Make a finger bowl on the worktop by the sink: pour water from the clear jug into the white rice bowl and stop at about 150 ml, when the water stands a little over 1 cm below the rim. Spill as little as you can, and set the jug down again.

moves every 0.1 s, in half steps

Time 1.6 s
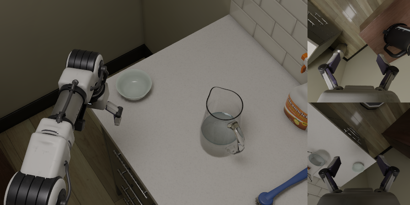C557 R457763409500600500402500520096e441706331 L341763463500600500402500520096e327740392

R499498498 L500500494
R503500497500502500500
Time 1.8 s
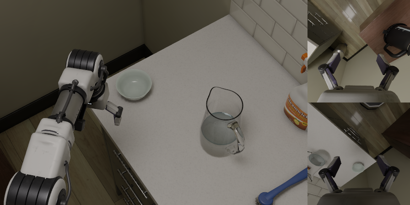C557 R457763409500600500402500520096e441706331 L342763463500600500402500520096e327740392

R509502495499504498495
R521506492500508494500
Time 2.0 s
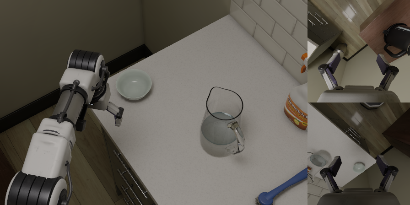C557 R458764409501600499402501522091e441706331 L342763463500600500402500520096e327741392

R532508488498514490492
R544512486499520485500
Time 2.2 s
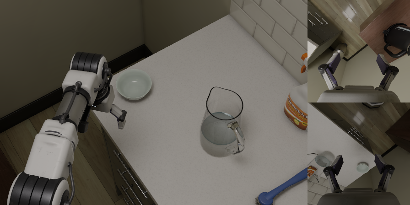C557 R462765408505600499404505528086e442706331 L342763463500600500402500520096e327741392

R558516483497526482493
R565518480498528477500
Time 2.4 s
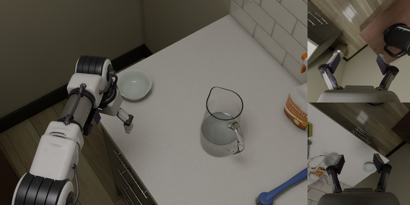C557 R468767406511599497408512537079e444706330 L342763463500600500402500520096e327741393

R571520478498530477493
R571518478499530475500 L497500493
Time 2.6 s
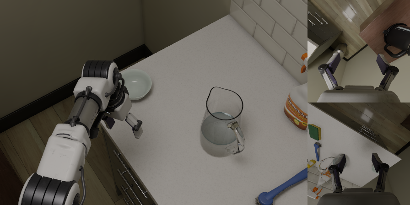C557 R476769404519598495413519546072e447706330 L342763463500600500402500520096e327741393

R573518477501530474493
R571516478503528473500
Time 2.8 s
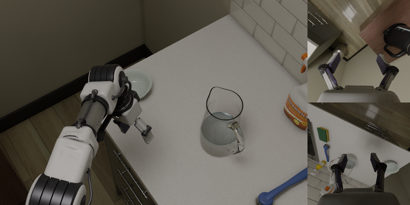C557 R483771402526596493421526555065e450707329 L342763463500600500402500520096e327741392

R571514478505528473492
R571514478506526470500
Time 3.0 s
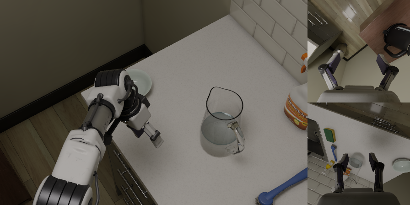C557 R491773400534593491429532563057e453707328 L342763463500600500402500520096e327741392

R571514480508526469492
R571514480510524470500
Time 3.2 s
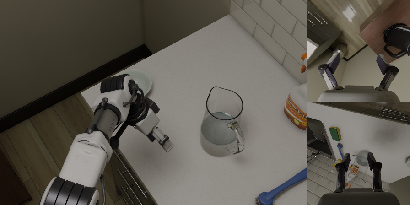C557 R498774398543590491439537570050e456708328 L342763463500600500402500520096e327741392

R570512482513524472495
R566510484515522471500
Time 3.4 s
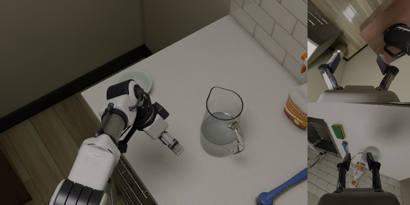C557 R506776396551586491448539577045e459708327 L342763463500600500402500520096e327741392

R567512485517520470500
R566512488518518470500
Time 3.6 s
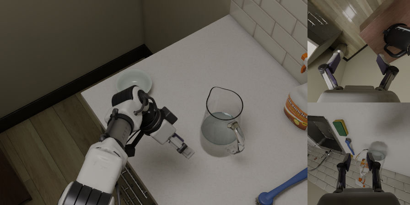C557 R513777395558581492458539582045e463709326 L342763463500600500402500520096e327741392

R562512489521516471500
R559510493524514472500
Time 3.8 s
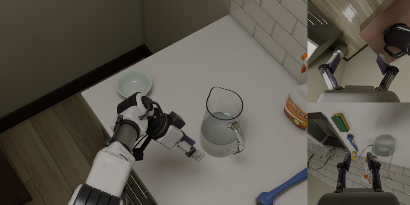C557 R519779394566575495466536587045e466710325 L342763463500600500402500520096e327741392

R556512496526512473500
R552512502529508474500
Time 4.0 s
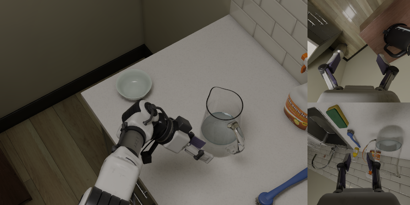C557 R525780394572569499473530591045e470711323 L342763463500600500402500520096e327741392

R545514507529504476500
R538514509533502479500
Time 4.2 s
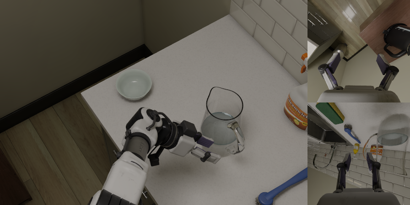C557 R530782395577563505476522595045e474712322 L342763463500600500402500520096e327741392

R532516511534500483500
R524514512532496488500
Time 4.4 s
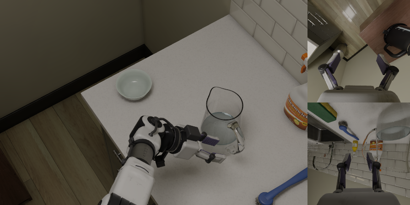C557 R533784397581558512477512597045e477714321 L342763463500600500402500520096e327741392

R513514512527496492500
R505510509519496495500
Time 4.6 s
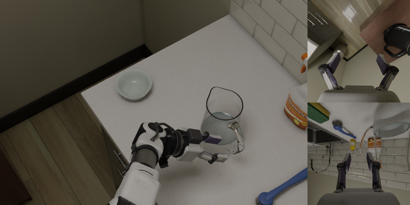C557 R535785398582555518476504597045e480715320 L342763463500600500402500520096e327741392

R502504506513496495500
R501500502
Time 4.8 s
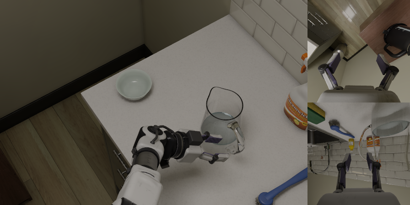C557 R535786399582553521474501597045e482716320 L342763463500600500402500520096e327741392

hold
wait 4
R496496495
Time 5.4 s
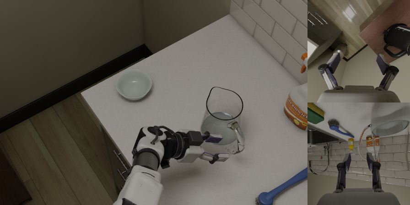C557 R535786399582553522474501597045e482716319 L342763463500600500402500520096e327741392

hold
R497496497
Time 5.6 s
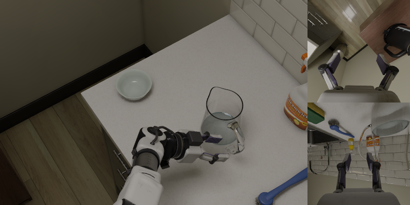C557 R535786399582553522474500597045e482716319 L342763463500600500402500520096e327741392

hold
hold
R504502500
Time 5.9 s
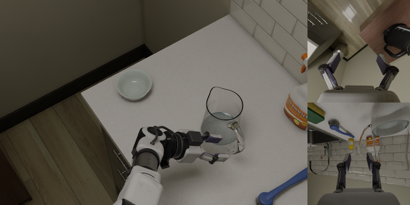C557 R535786399582553522474501597045e482716319 L342763463500600500402500520096e327741392

R514508503
R530520506
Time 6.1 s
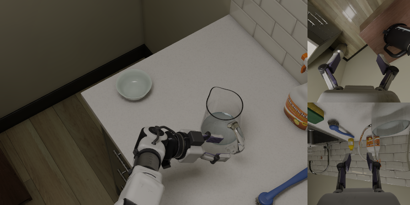C557 R537787399582553522474501597045e483717320 L342763463500600500402500520096e327741392

R545528511 L498502494
R554536514
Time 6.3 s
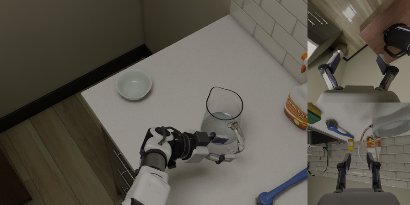C557 R541790400582553522474501597045e486720321 L342763463500600500402500520096e327741392

R556536513
R547530510
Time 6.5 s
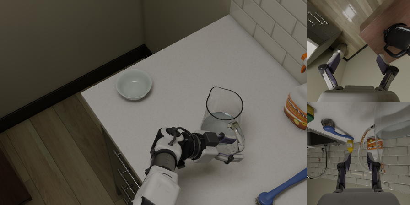C557 R547794402582553521474501597045e490724323 L342763463500600500402500520096e327741392

R537522507
R526514505
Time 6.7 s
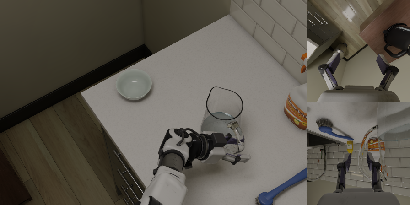C557 R552797403582553521474501597045e492727325 L342763463500600500402500520096e327741392

R518508502502500499500
R506504500
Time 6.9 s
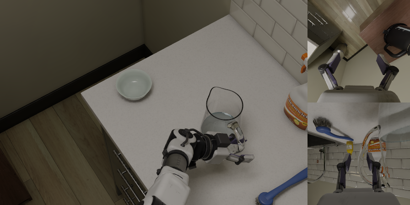C557 R554798404582553521474500597045e493729325 L342763463500600500402500520096e327740392

hold
R497496499
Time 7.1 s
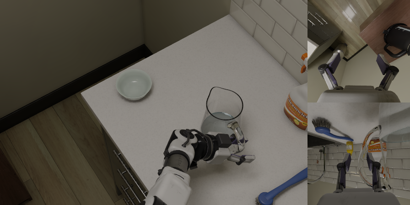C557 R554799404582553522474500597045e493729325 L342763463500600500402500520096e327740392

R497496499500500500460
R497496499500500500460
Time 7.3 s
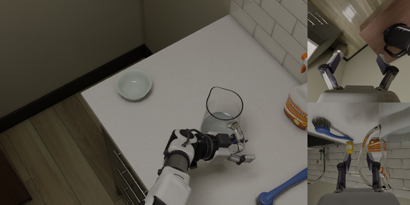C557 R554798404582553522474500597040e493729325 L342763463500600500402500520096e327741392

R497496499500500500460
R499498496
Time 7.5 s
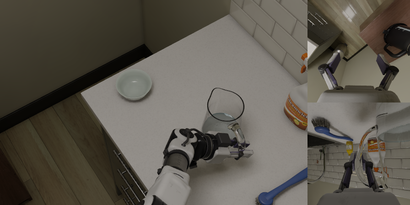C557 R554798404582553522474500597017e493729326 L342763463500600500402500520096e327741392

R499498496
hold
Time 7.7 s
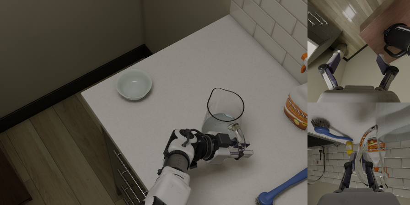C557 R554798404582553522474499597016e494729325 L342763463500600500402500520096e327741392

hold
hold
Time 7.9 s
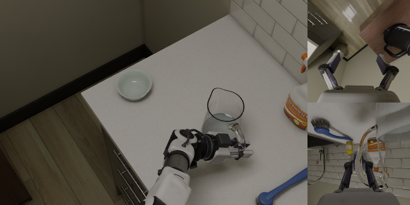C557 R554798404582553522474499597016e494729325 L342763463500600500402500520096e327741392

hold
R496492501
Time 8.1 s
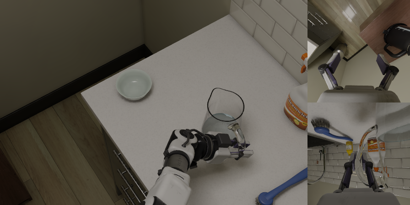C557 R554798404582553522474499597016e494729325 L342763463500600500402500520096e327741392

R493484509495500498500
R486472520492500496500
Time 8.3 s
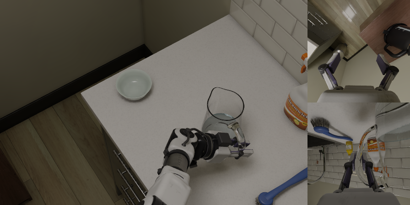C557 R554797405582553522474499597016e493728326 L342763463500600500402500520096e327741392

R481464529490500495500
R478460534490500495500
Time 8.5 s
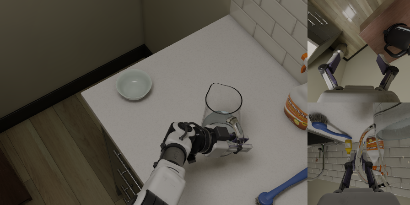C557 R553794408583553520475503597015e489727329 L342763463500600500402500520096e327741392

R478460538490500495500
R477456541494498496500
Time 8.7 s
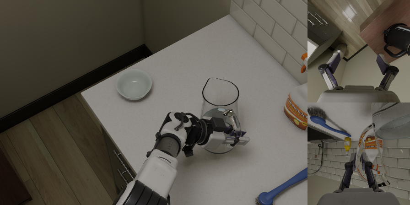C557 R551791412584552517475509596015e484727334 L342763463500600500402500520096e327740392

R475444537499498496500
R479432525501498497500
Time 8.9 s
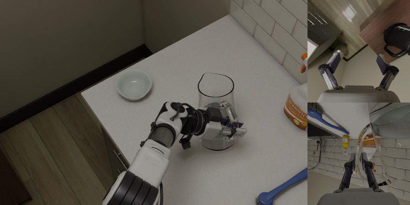C557 R549788416585551515474513596016e480726338 L342764464500600500402500520096e327740392

R483426513501500497500
R487436505502500499500
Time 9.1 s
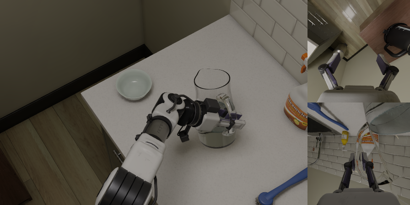C557 R548781418585550514475516595018e478725339 L342763464500600500402500520096e327740392

R490456502
R494476500505500502500
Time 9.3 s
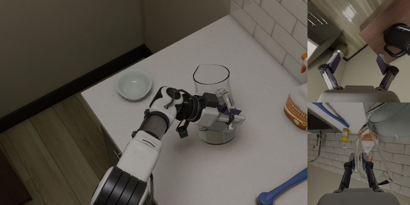C557 R547777419586550514475517595018e476724339 L342763463500600500402500520096e327740392

R496486500
hold
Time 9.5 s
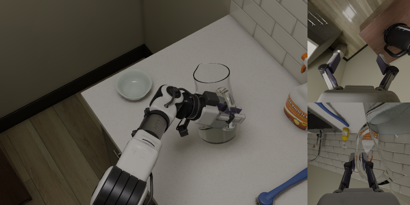C557 R548777419586550514475518595018e476724340 L342763464500600500402500520096e327740392

hold
R487486499504498500500
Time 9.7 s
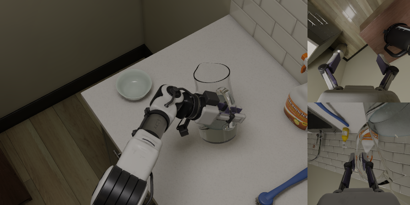C557 R548777419586550514475518595018e476724340 L342763464500600500402500520096e327740392

R482484503502496499500
R470480511497494497500
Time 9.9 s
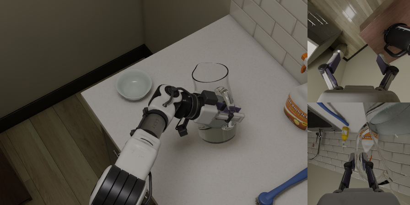C557 R547776420586549514474519595018e475724340 L342763464500600500402500520096e327740392

R460478519492490495500
R447474530486486492500
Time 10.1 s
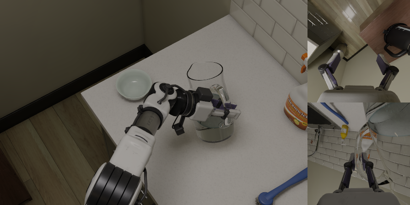C557 R543775422587547514471525593017e472723342 L342763464500600500402500520096e327740392

R439472536484482491500
R434474540483482489500
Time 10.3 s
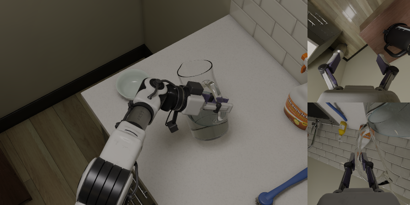C557 R538773426588545516467533588017e467723345 L342763464500600500402500520096e327740392

R430478541480480486500
R430484541479480484500
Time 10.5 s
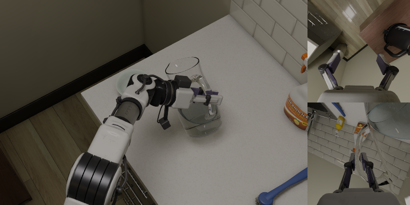C557 R531772431589541518463543583017e462723348 L342763464500600500402500520096e327740392

R430488541478480482500
R434494540481480484500
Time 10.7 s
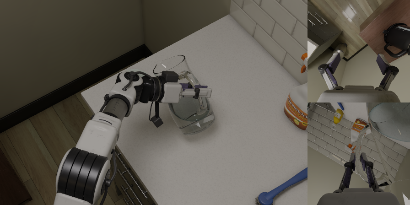C557 R524772436591537521461552576016e456724351 L342763464500600500402500520096e327740392

R438496538481482484500
R444500532484484485500
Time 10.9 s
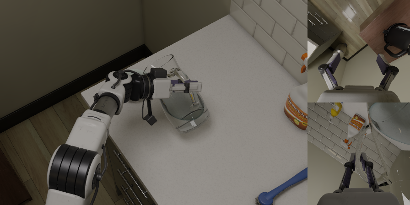C557 R518772440591533525460560569016e452725354 L342763464500600500402500520096e327740392

R453498524489488487500
R469496514493490492500
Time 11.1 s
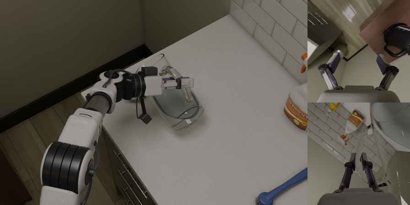C557 R514773444592529528460566564015e448726356 L342763464500600500402500520096e327740392

R479494508496494495500
hold
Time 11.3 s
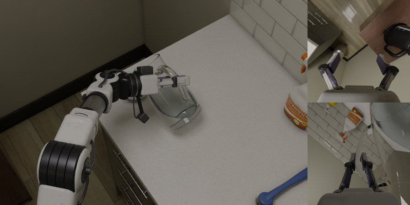C557 R512773445592528529460568561015e447727357 L342763464500600500402500520096e327740392

R494492496500500500500
hold
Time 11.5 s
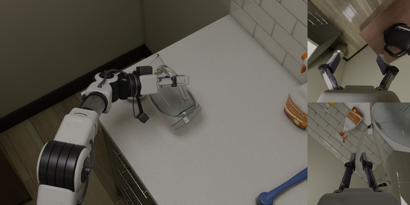C557 R511773445592527529460569561015e446727357 L342763464500600500402500520096e327740392

hold
hold
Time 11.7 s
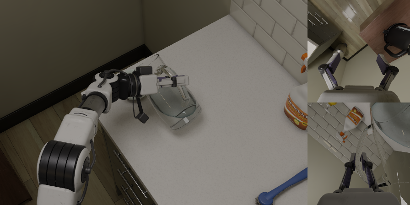C557 R511773445592527529460569560015e446727357 L342763464500600500402500520096e327740392

hold
hold
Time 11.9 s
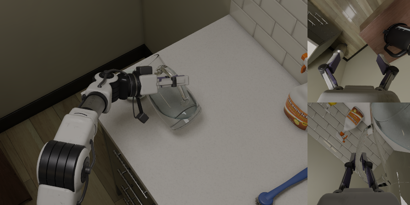C557 R511773445592527529460569560015e446727357 L342763464500600500402500520096e327740392

R495488493
hold
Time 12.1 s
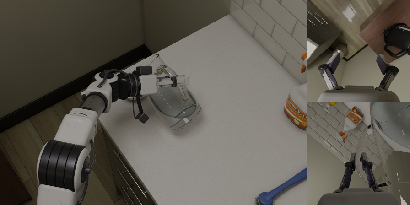C557 R511773445592527529460569560015e446727357 L342763464500600500402500520096e327740392

R493490494500500500500
hold
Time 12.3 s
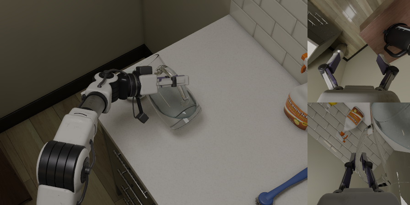C557 R511773445592527529460569560015e446727357 L342763464500600500402500520096e327740392

hold
R497490497500500500500
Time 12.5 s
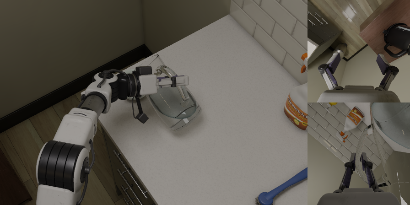C557 R511773445592527529460570560015e446727357 L342763464500600500402500520096e327740392

R497492497497500499500
R497494499495500498500
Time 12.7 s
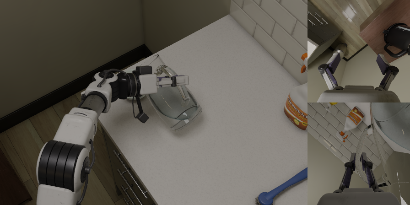C557 R511773445592527528461571559015e446727357 L342763464500600500402500520096e327740392

R496494500493500498500
R494494500495500498500
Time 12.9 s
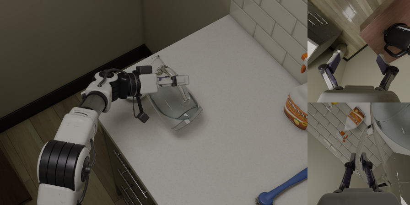C557 R512774446592527527462573557015e446728358 L342763464500600500402500520096e327740392

R491494499496500495500
R489496500495500493500
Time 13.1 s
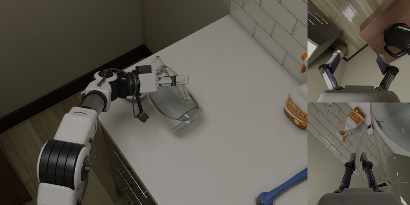C557 R511774446593526527463574556015e446729359 L342763464500600500402500520096e327740392

R489498500493500494500
R490498502494500496500
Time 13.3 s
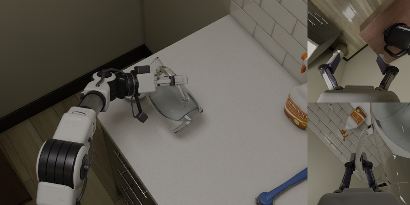C557 R510775447593524526465577554015e445730360 L342763464500600500402500520096e327740392

R492496501495500493500
R491496499495500493500
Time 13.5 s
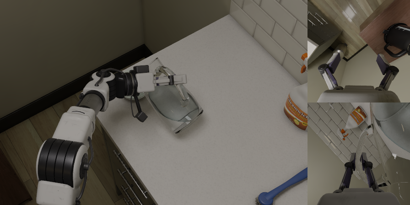C557 R510775447594522526467579552015e445731361 L342763464500600500402500520096e327740392

R489498500493498494500
R487496500493500494500
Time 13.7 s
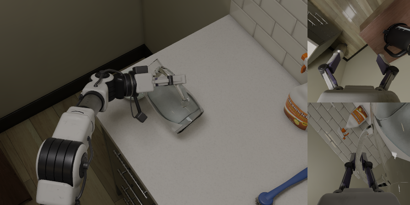C557 R509776448594521526469581550015e444732362 L342763464500600500402500520096e327740392

R489494500495500493500
R491494499496500495500
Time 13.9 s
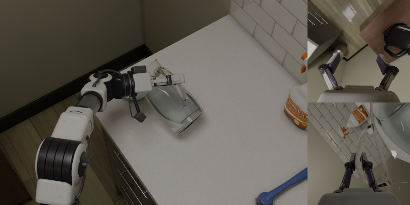C557 R509776448595519525471582549015e443733363 L342763464500600500402500520096e327740392

R493494498497500497500
R493494498497500497500
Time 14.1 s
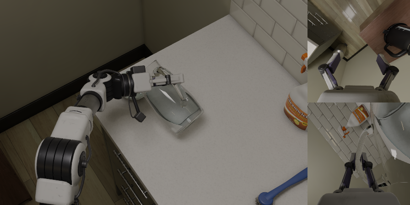C557 R508777449595518525472583547015e443733363 L342763464500600500402500520096e327740392

R493492498496500495500
R493492498496500495500
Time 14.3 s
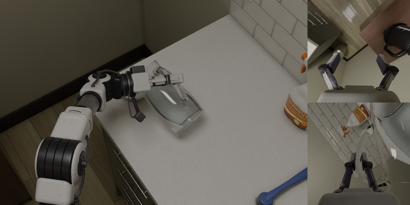C557 R508777449595517525473584546015e443734364 L342763464500600500402500520096e327740392

R493492498497500497500
R492492496497500497500
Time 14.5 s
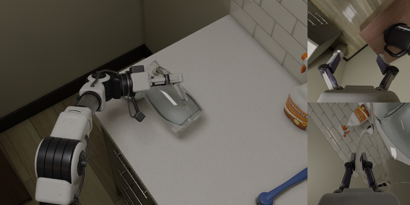C557 R508777449596516524474585545015e442735364 L342763464500600500402500520096e327740392

R492492496496500495500
R491494499
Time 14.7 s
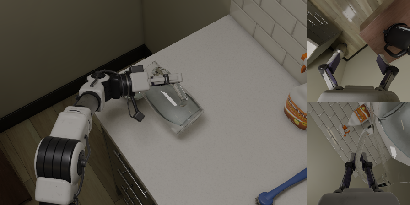C557 R507777449596515524475586544015e442735364 L342763464500600500402500520096e327740392

R491494499496500495500
R493494498496500495500
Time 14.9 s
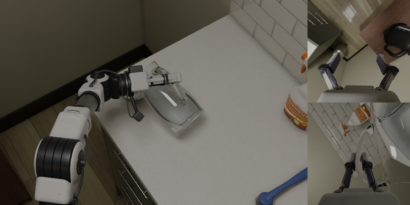C557 R507778450596515524476587544015e442736365 L342763464500600500402500520096e327740392

R493492498496500495500
R493492498499500496500
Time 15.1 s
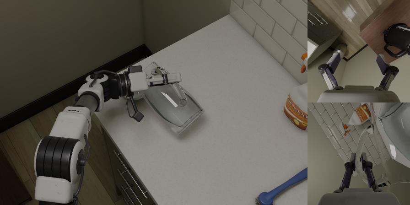C557 R507778450596514524477588542015e442736365 L342763464500600500402500520096e327740392

R491492499496498495500
R493492498496498495500
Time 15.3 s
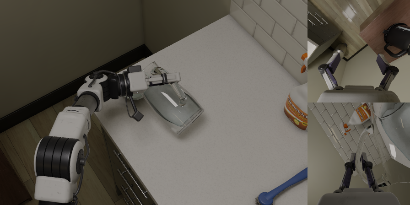C557 R506778451596512524478588542015e441737366 L342763464500600500402500520096e327740392

R493494498496500495500
R493494498
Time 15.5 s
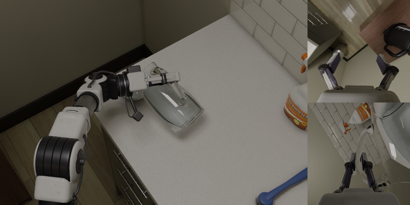C557 R506778451596511524479589541015e441737366 L342763464500600500402500520096e327740392

R493494498496500495500
R493492498496500495500
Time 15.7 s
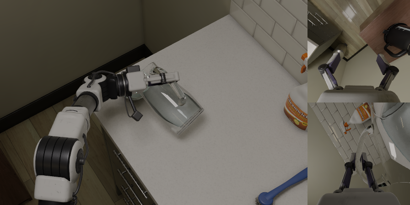C557 R505779451597511524480590540015e441738367 L342763464500600500402500520096e327740392

hold
R494492496
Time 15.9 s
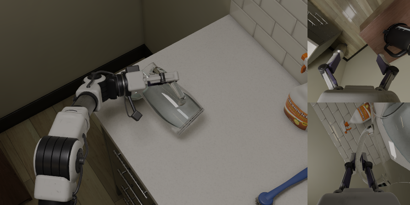C557 R505779451597510524481590539015e440739367 L342763464500600500402500520096e327740392

hold
hold
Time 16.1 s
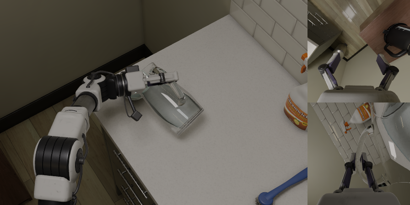C557 R505779451597510524481590539015e440739367 L342763464500600500402500520096e327740392

hold
R497492497497500497500
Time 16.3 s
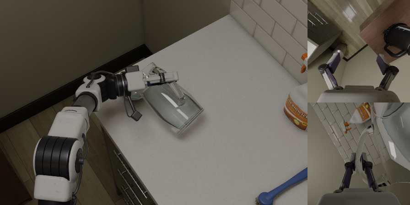C557 R505779451597510524481590539015e440739367 L342763464500600500402500520096e327740392

R495492498
R495494498498500494500
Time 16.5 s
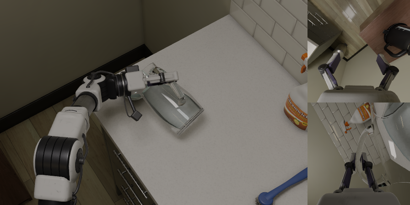C557 R505779452597510523482591538015e440739367 L342763464500600500402500520096e327740392

R495492498
hold
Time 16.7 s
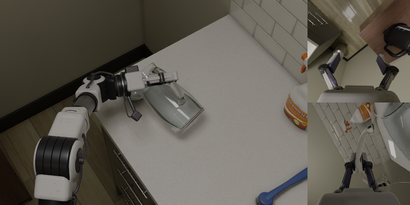C557 R505779452597508524483591538015e440740368 L342763464500600500402500520096e327740392

R496490495497500499500
hold
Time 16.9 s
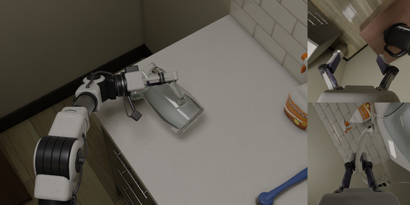C557 R505779452597508524483591538015e440740368 L342763464500600500402500520096e327740392

hold
hold
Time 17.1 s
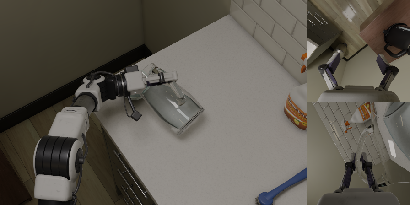C557 R505779452597509524483591537015e440740368 L342763464500600500402500520096e327740392

hold
hold
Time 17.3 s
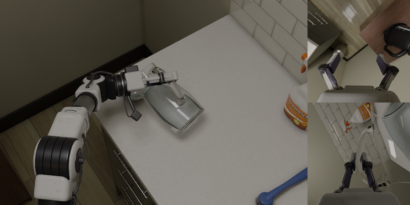C557 R505779452597508524483591538015e440740368 L342763464500600500402500520096e327740392

hold
hold
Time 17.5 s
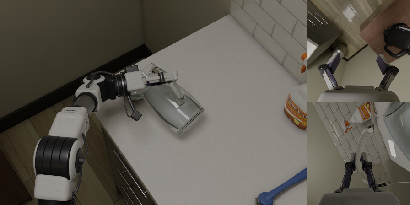C557 R505779452597509524483591537015e440740368 L342763464500600500402500520096e327740392

hold
hold
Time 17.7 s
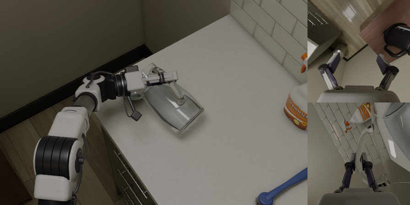C557 R505779452597508524483591537015e440740368 L342763464500600500402500520096e327740392

hold
hold
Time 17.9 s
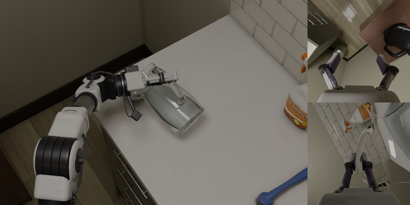C557 R505779452597508524483591537015e440740368 L342763464500600500402500520096e327740392

hold
R499490492503500501500
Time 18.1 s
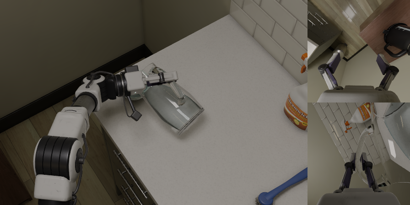C557 R505779452597508524483591538015e440740368 L342763464500600500402500520096e327740392

R501488491503500503500
R504484488504500505500
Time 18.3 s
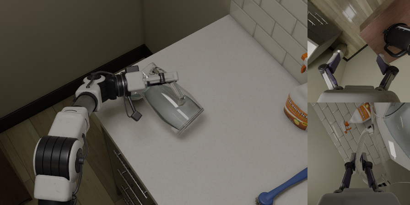C557 R505779451597510524481590539015e440739367 L342763464500600500402500520096e327740392

R508484486507500506500
R508486486507500508500
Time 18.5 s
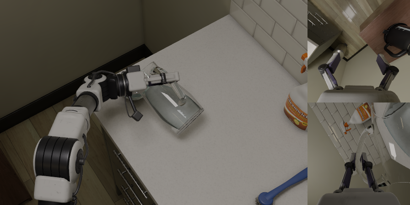C557 R506778451596512524479588541015e441737366 L342763464500600500402500520096e327740392

R508486486507500508500
R506486487507500508500
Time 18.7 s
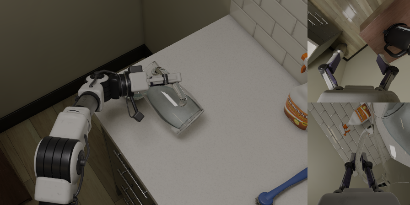C557 R507777450596515525475586544015e442735364 L342763464500600500402500520096e327740392

R506486487507500508500
R506484487507502508500
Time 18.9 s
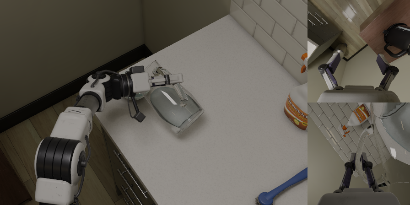C557 R508777449595517525472584546015e443734363 L342763464500600500402500520096e327740392

R506484487509502507500
R504486488507500508500
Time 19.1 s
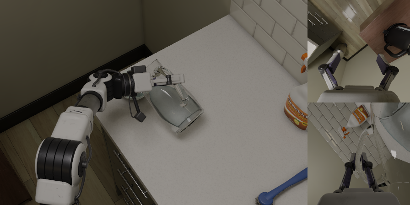C557 R509776448595520525470582549015e444733362 L342763464500600500402500520096e327740392

R503486490505500507500
R499486492503500503500
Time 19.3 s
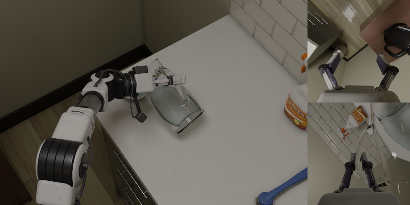C557 R510776447594522525468580551015e444731361 L342763464500600500402500520096e327740392

hold
hold
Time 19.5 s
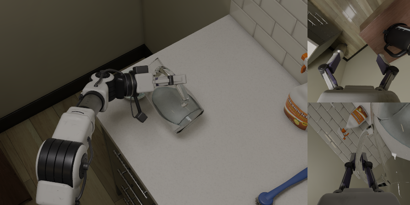C557 R510775447594522526468579551015e444731361 L342763464500600500402500520096e327740392

hold
R500490494503500503500
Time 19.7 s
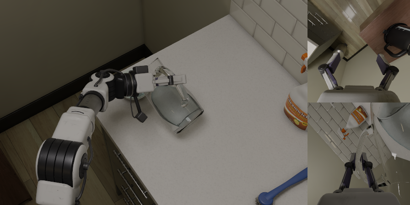C557 R510775447594522526468579551015e444731361 L342763464500600500402500520096e327740392

R504488488507500506500
R512484481512502508500
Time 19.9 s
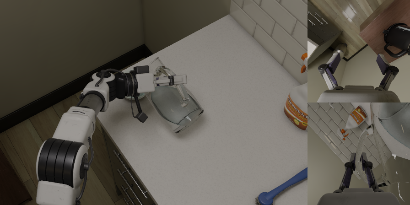C557 R510775447594523526466577553015e445730360 L342763464500600500402500520096e327740392

R520482473515504511500
R528478466522506518500
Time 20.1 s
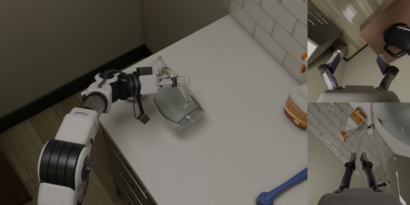C557 R513774445593526527463573558015e447728358 L342763464500600500402500520096e327740392

R535478457526508522500
R547478448526512524500
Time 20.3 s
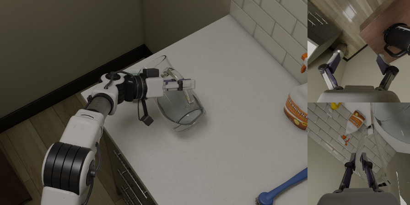C557 R517773441591531527459564565015e451725354 L342763464500600500402500520096e327740392

R557484442526514524500
R565492439528516524500
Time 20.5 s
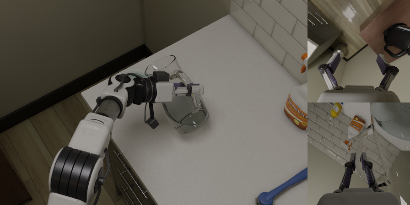C557 R523772435590536525457555572015e456722349 L342763464500600500402500520096e327740392

R567500439530516523500
R567506439530516523500
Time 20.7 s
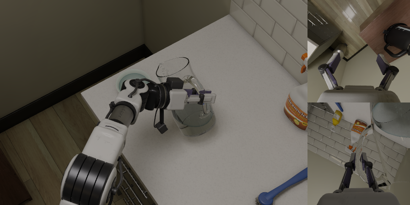C557 R530773429588541524458544579015e463720344 L342763464500600500402500520096e327740392

R565510439531516525500
R559512441528516524500
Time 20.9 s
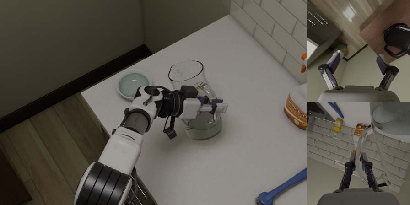C557 R538775423586545524459532585015e471720338 L342763464500600500402500520096e327740392

R549514449523514521500
R535518461520510518500
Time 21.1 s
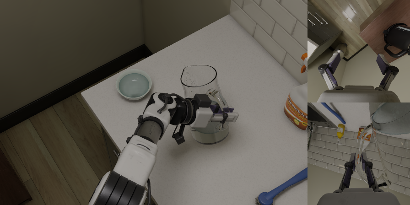C557 R544777418584549523462524589015e477721334 L342763463500600500402500520096e327740392

R521522471518506514500
R509526479515504511500
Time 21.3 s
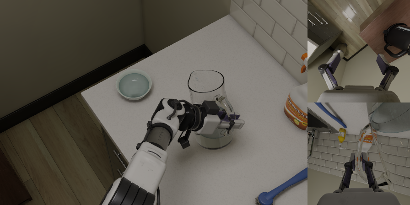C557 R547780415582552524463518591016e481722331 L342763463500600500402500520096e327740392

R504528483512502510500
R502528482510500509500
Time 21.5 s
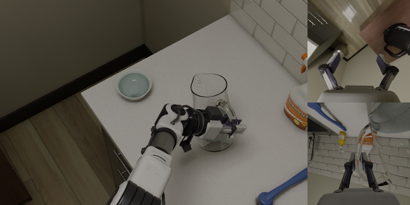C557 R548784414581553524464514592016e483723330 L342763464500600500402500520096e326740392

R504526477512500508500
R507524474514500510500
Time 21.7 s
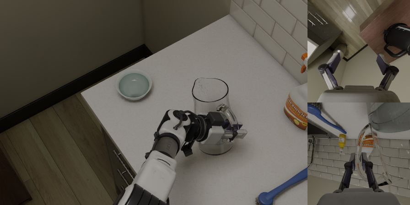C557 R549788412580554526463511592016e486724329 L342763464500600500402500520096e327740392

R508520471514500508500
R510520470512500508500
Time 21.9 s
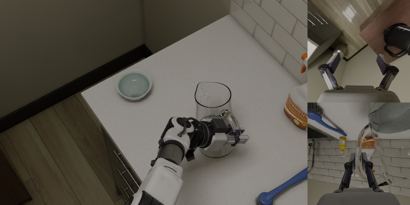C557 R551791410579554528463506593016e489725325 L342763463500600500402500520096e327740392

R511520472507500506500
R511524477506500504500
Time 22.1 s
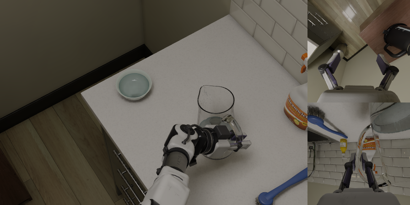C557 R553793407578555530463503593015e493726322 L342763463500600500402500520096e327740392

R509524478
R507522480501502502500
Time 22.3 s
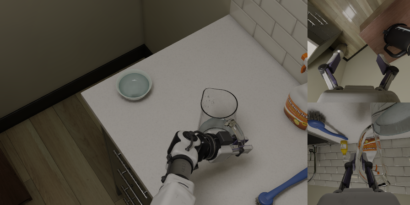C557 R554795405577555532462499593015e496728319 L342763463500600500402500520096e327740392

R507518485
R505514490
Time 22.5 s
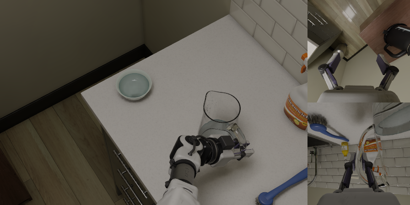C557 R555797403576556533463497593016e498729317 L342763463500600500402500520096e327741392

R502512493
R500510496
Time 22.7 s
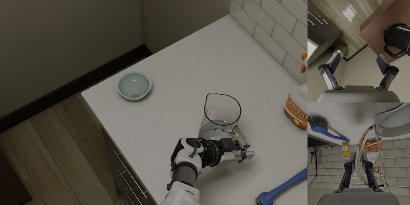C557 R555798403576555533463497593016e499730317 L342763463500600500402500520096e327741392

hold
hold
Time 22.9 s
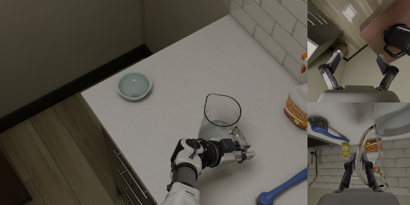C557 R555798402577555533463497593016e499730317 L342763463500600500402500520096e327741392

R499504496492500496529
R496500495
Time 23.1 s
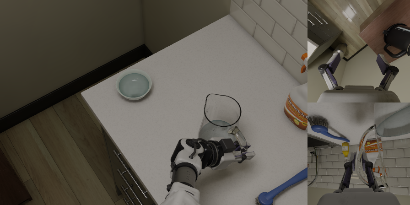C557 R555798402577555533462498593019e499730316 L342763463500600500402500520096e327741392

R493498494
R491490493
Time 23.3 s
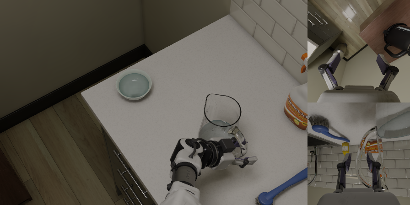C557 R555799402577555532462500593046e499730317 L342764463500600500402500520096e327741392

R486486492
R481484490
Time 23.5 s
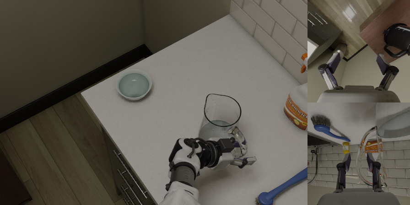C557 R554798402577555531462500593046e498729316 L342763463500600500402500520096e327741392

R469476486
R454466479
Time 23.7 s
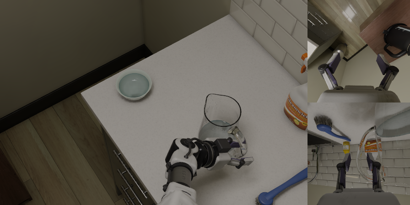C557 R551796400577555531462500593046e497727315 L342763463500600500402500520096e327741392

R442456471
R435450464
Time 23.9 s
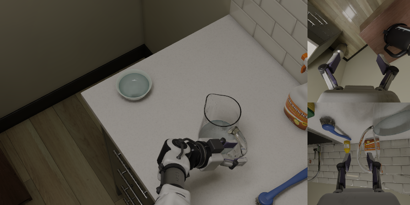C557 R546792398577555531462500593046e495724311 L342763463500600500402500520096e327741392

R438452466
R449460472
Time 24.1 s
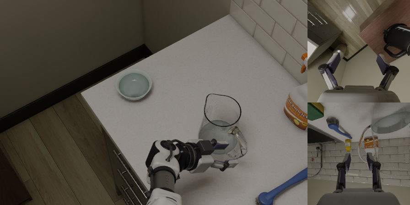C557 R539787394577555531462500593046e492720307 L342763463500600500402500520096e327741392

R465472481
R478482487
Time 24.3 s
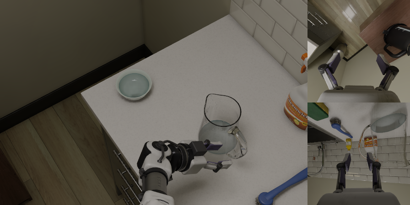C557 R535784392578555531462500593046e490717305 L342763463500600500402500520096e327741392

R489490493
hold
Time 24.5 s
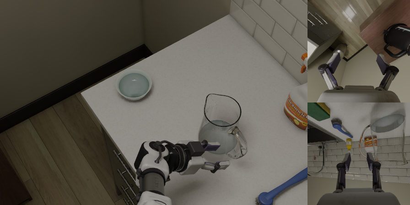C557 R534783392577555531463501593046e489716304 L342763463500600500402500520096e327741392

hold
R497498497
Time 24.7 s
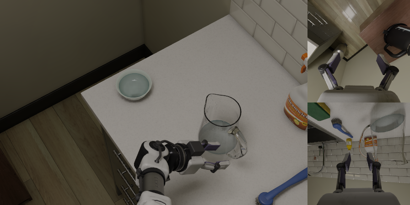C557 R534783392577555531463501593046e489716304 L342763463500600500402500520096e327741392

hold
hold
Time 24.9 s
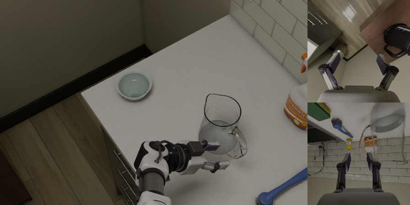C557 R534783391577555531463501593046e489716304 L342763463500600500402500520096e327741392

hold
hold
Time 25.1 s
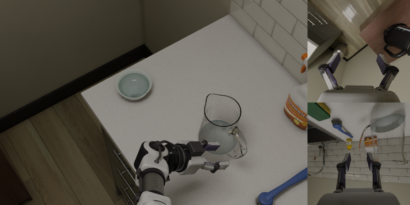C557 R534783391577555531463501593046e489716304 L342763463500600500402500520096e327741392

hold
hold
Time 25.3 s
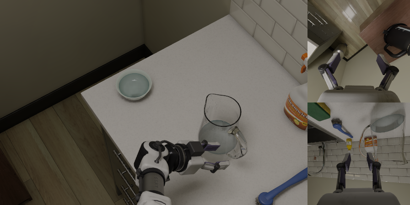C557 R534783391577555531463501593046e489716304 L342763463500600500402500520096e327741392

hold
hold
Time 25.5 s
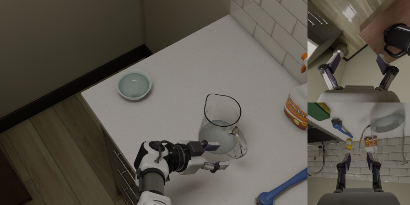C557 R534783391577555531463501593046e489716304 L342763463500600500402500520096e327741392

hold
hold
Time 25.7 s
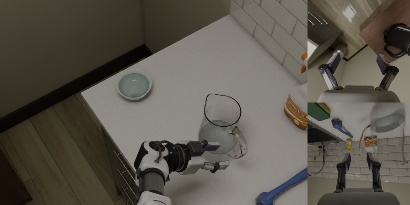C557 R534783391577555531463501593046e489716304 L342763463500600500402500520096e327741392

hold
hold
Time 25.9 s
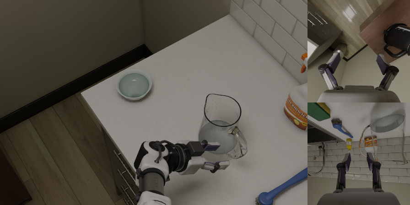C557 R534783391577555531463501593046e489716304 L342763463500600500402500520096e327741392

done
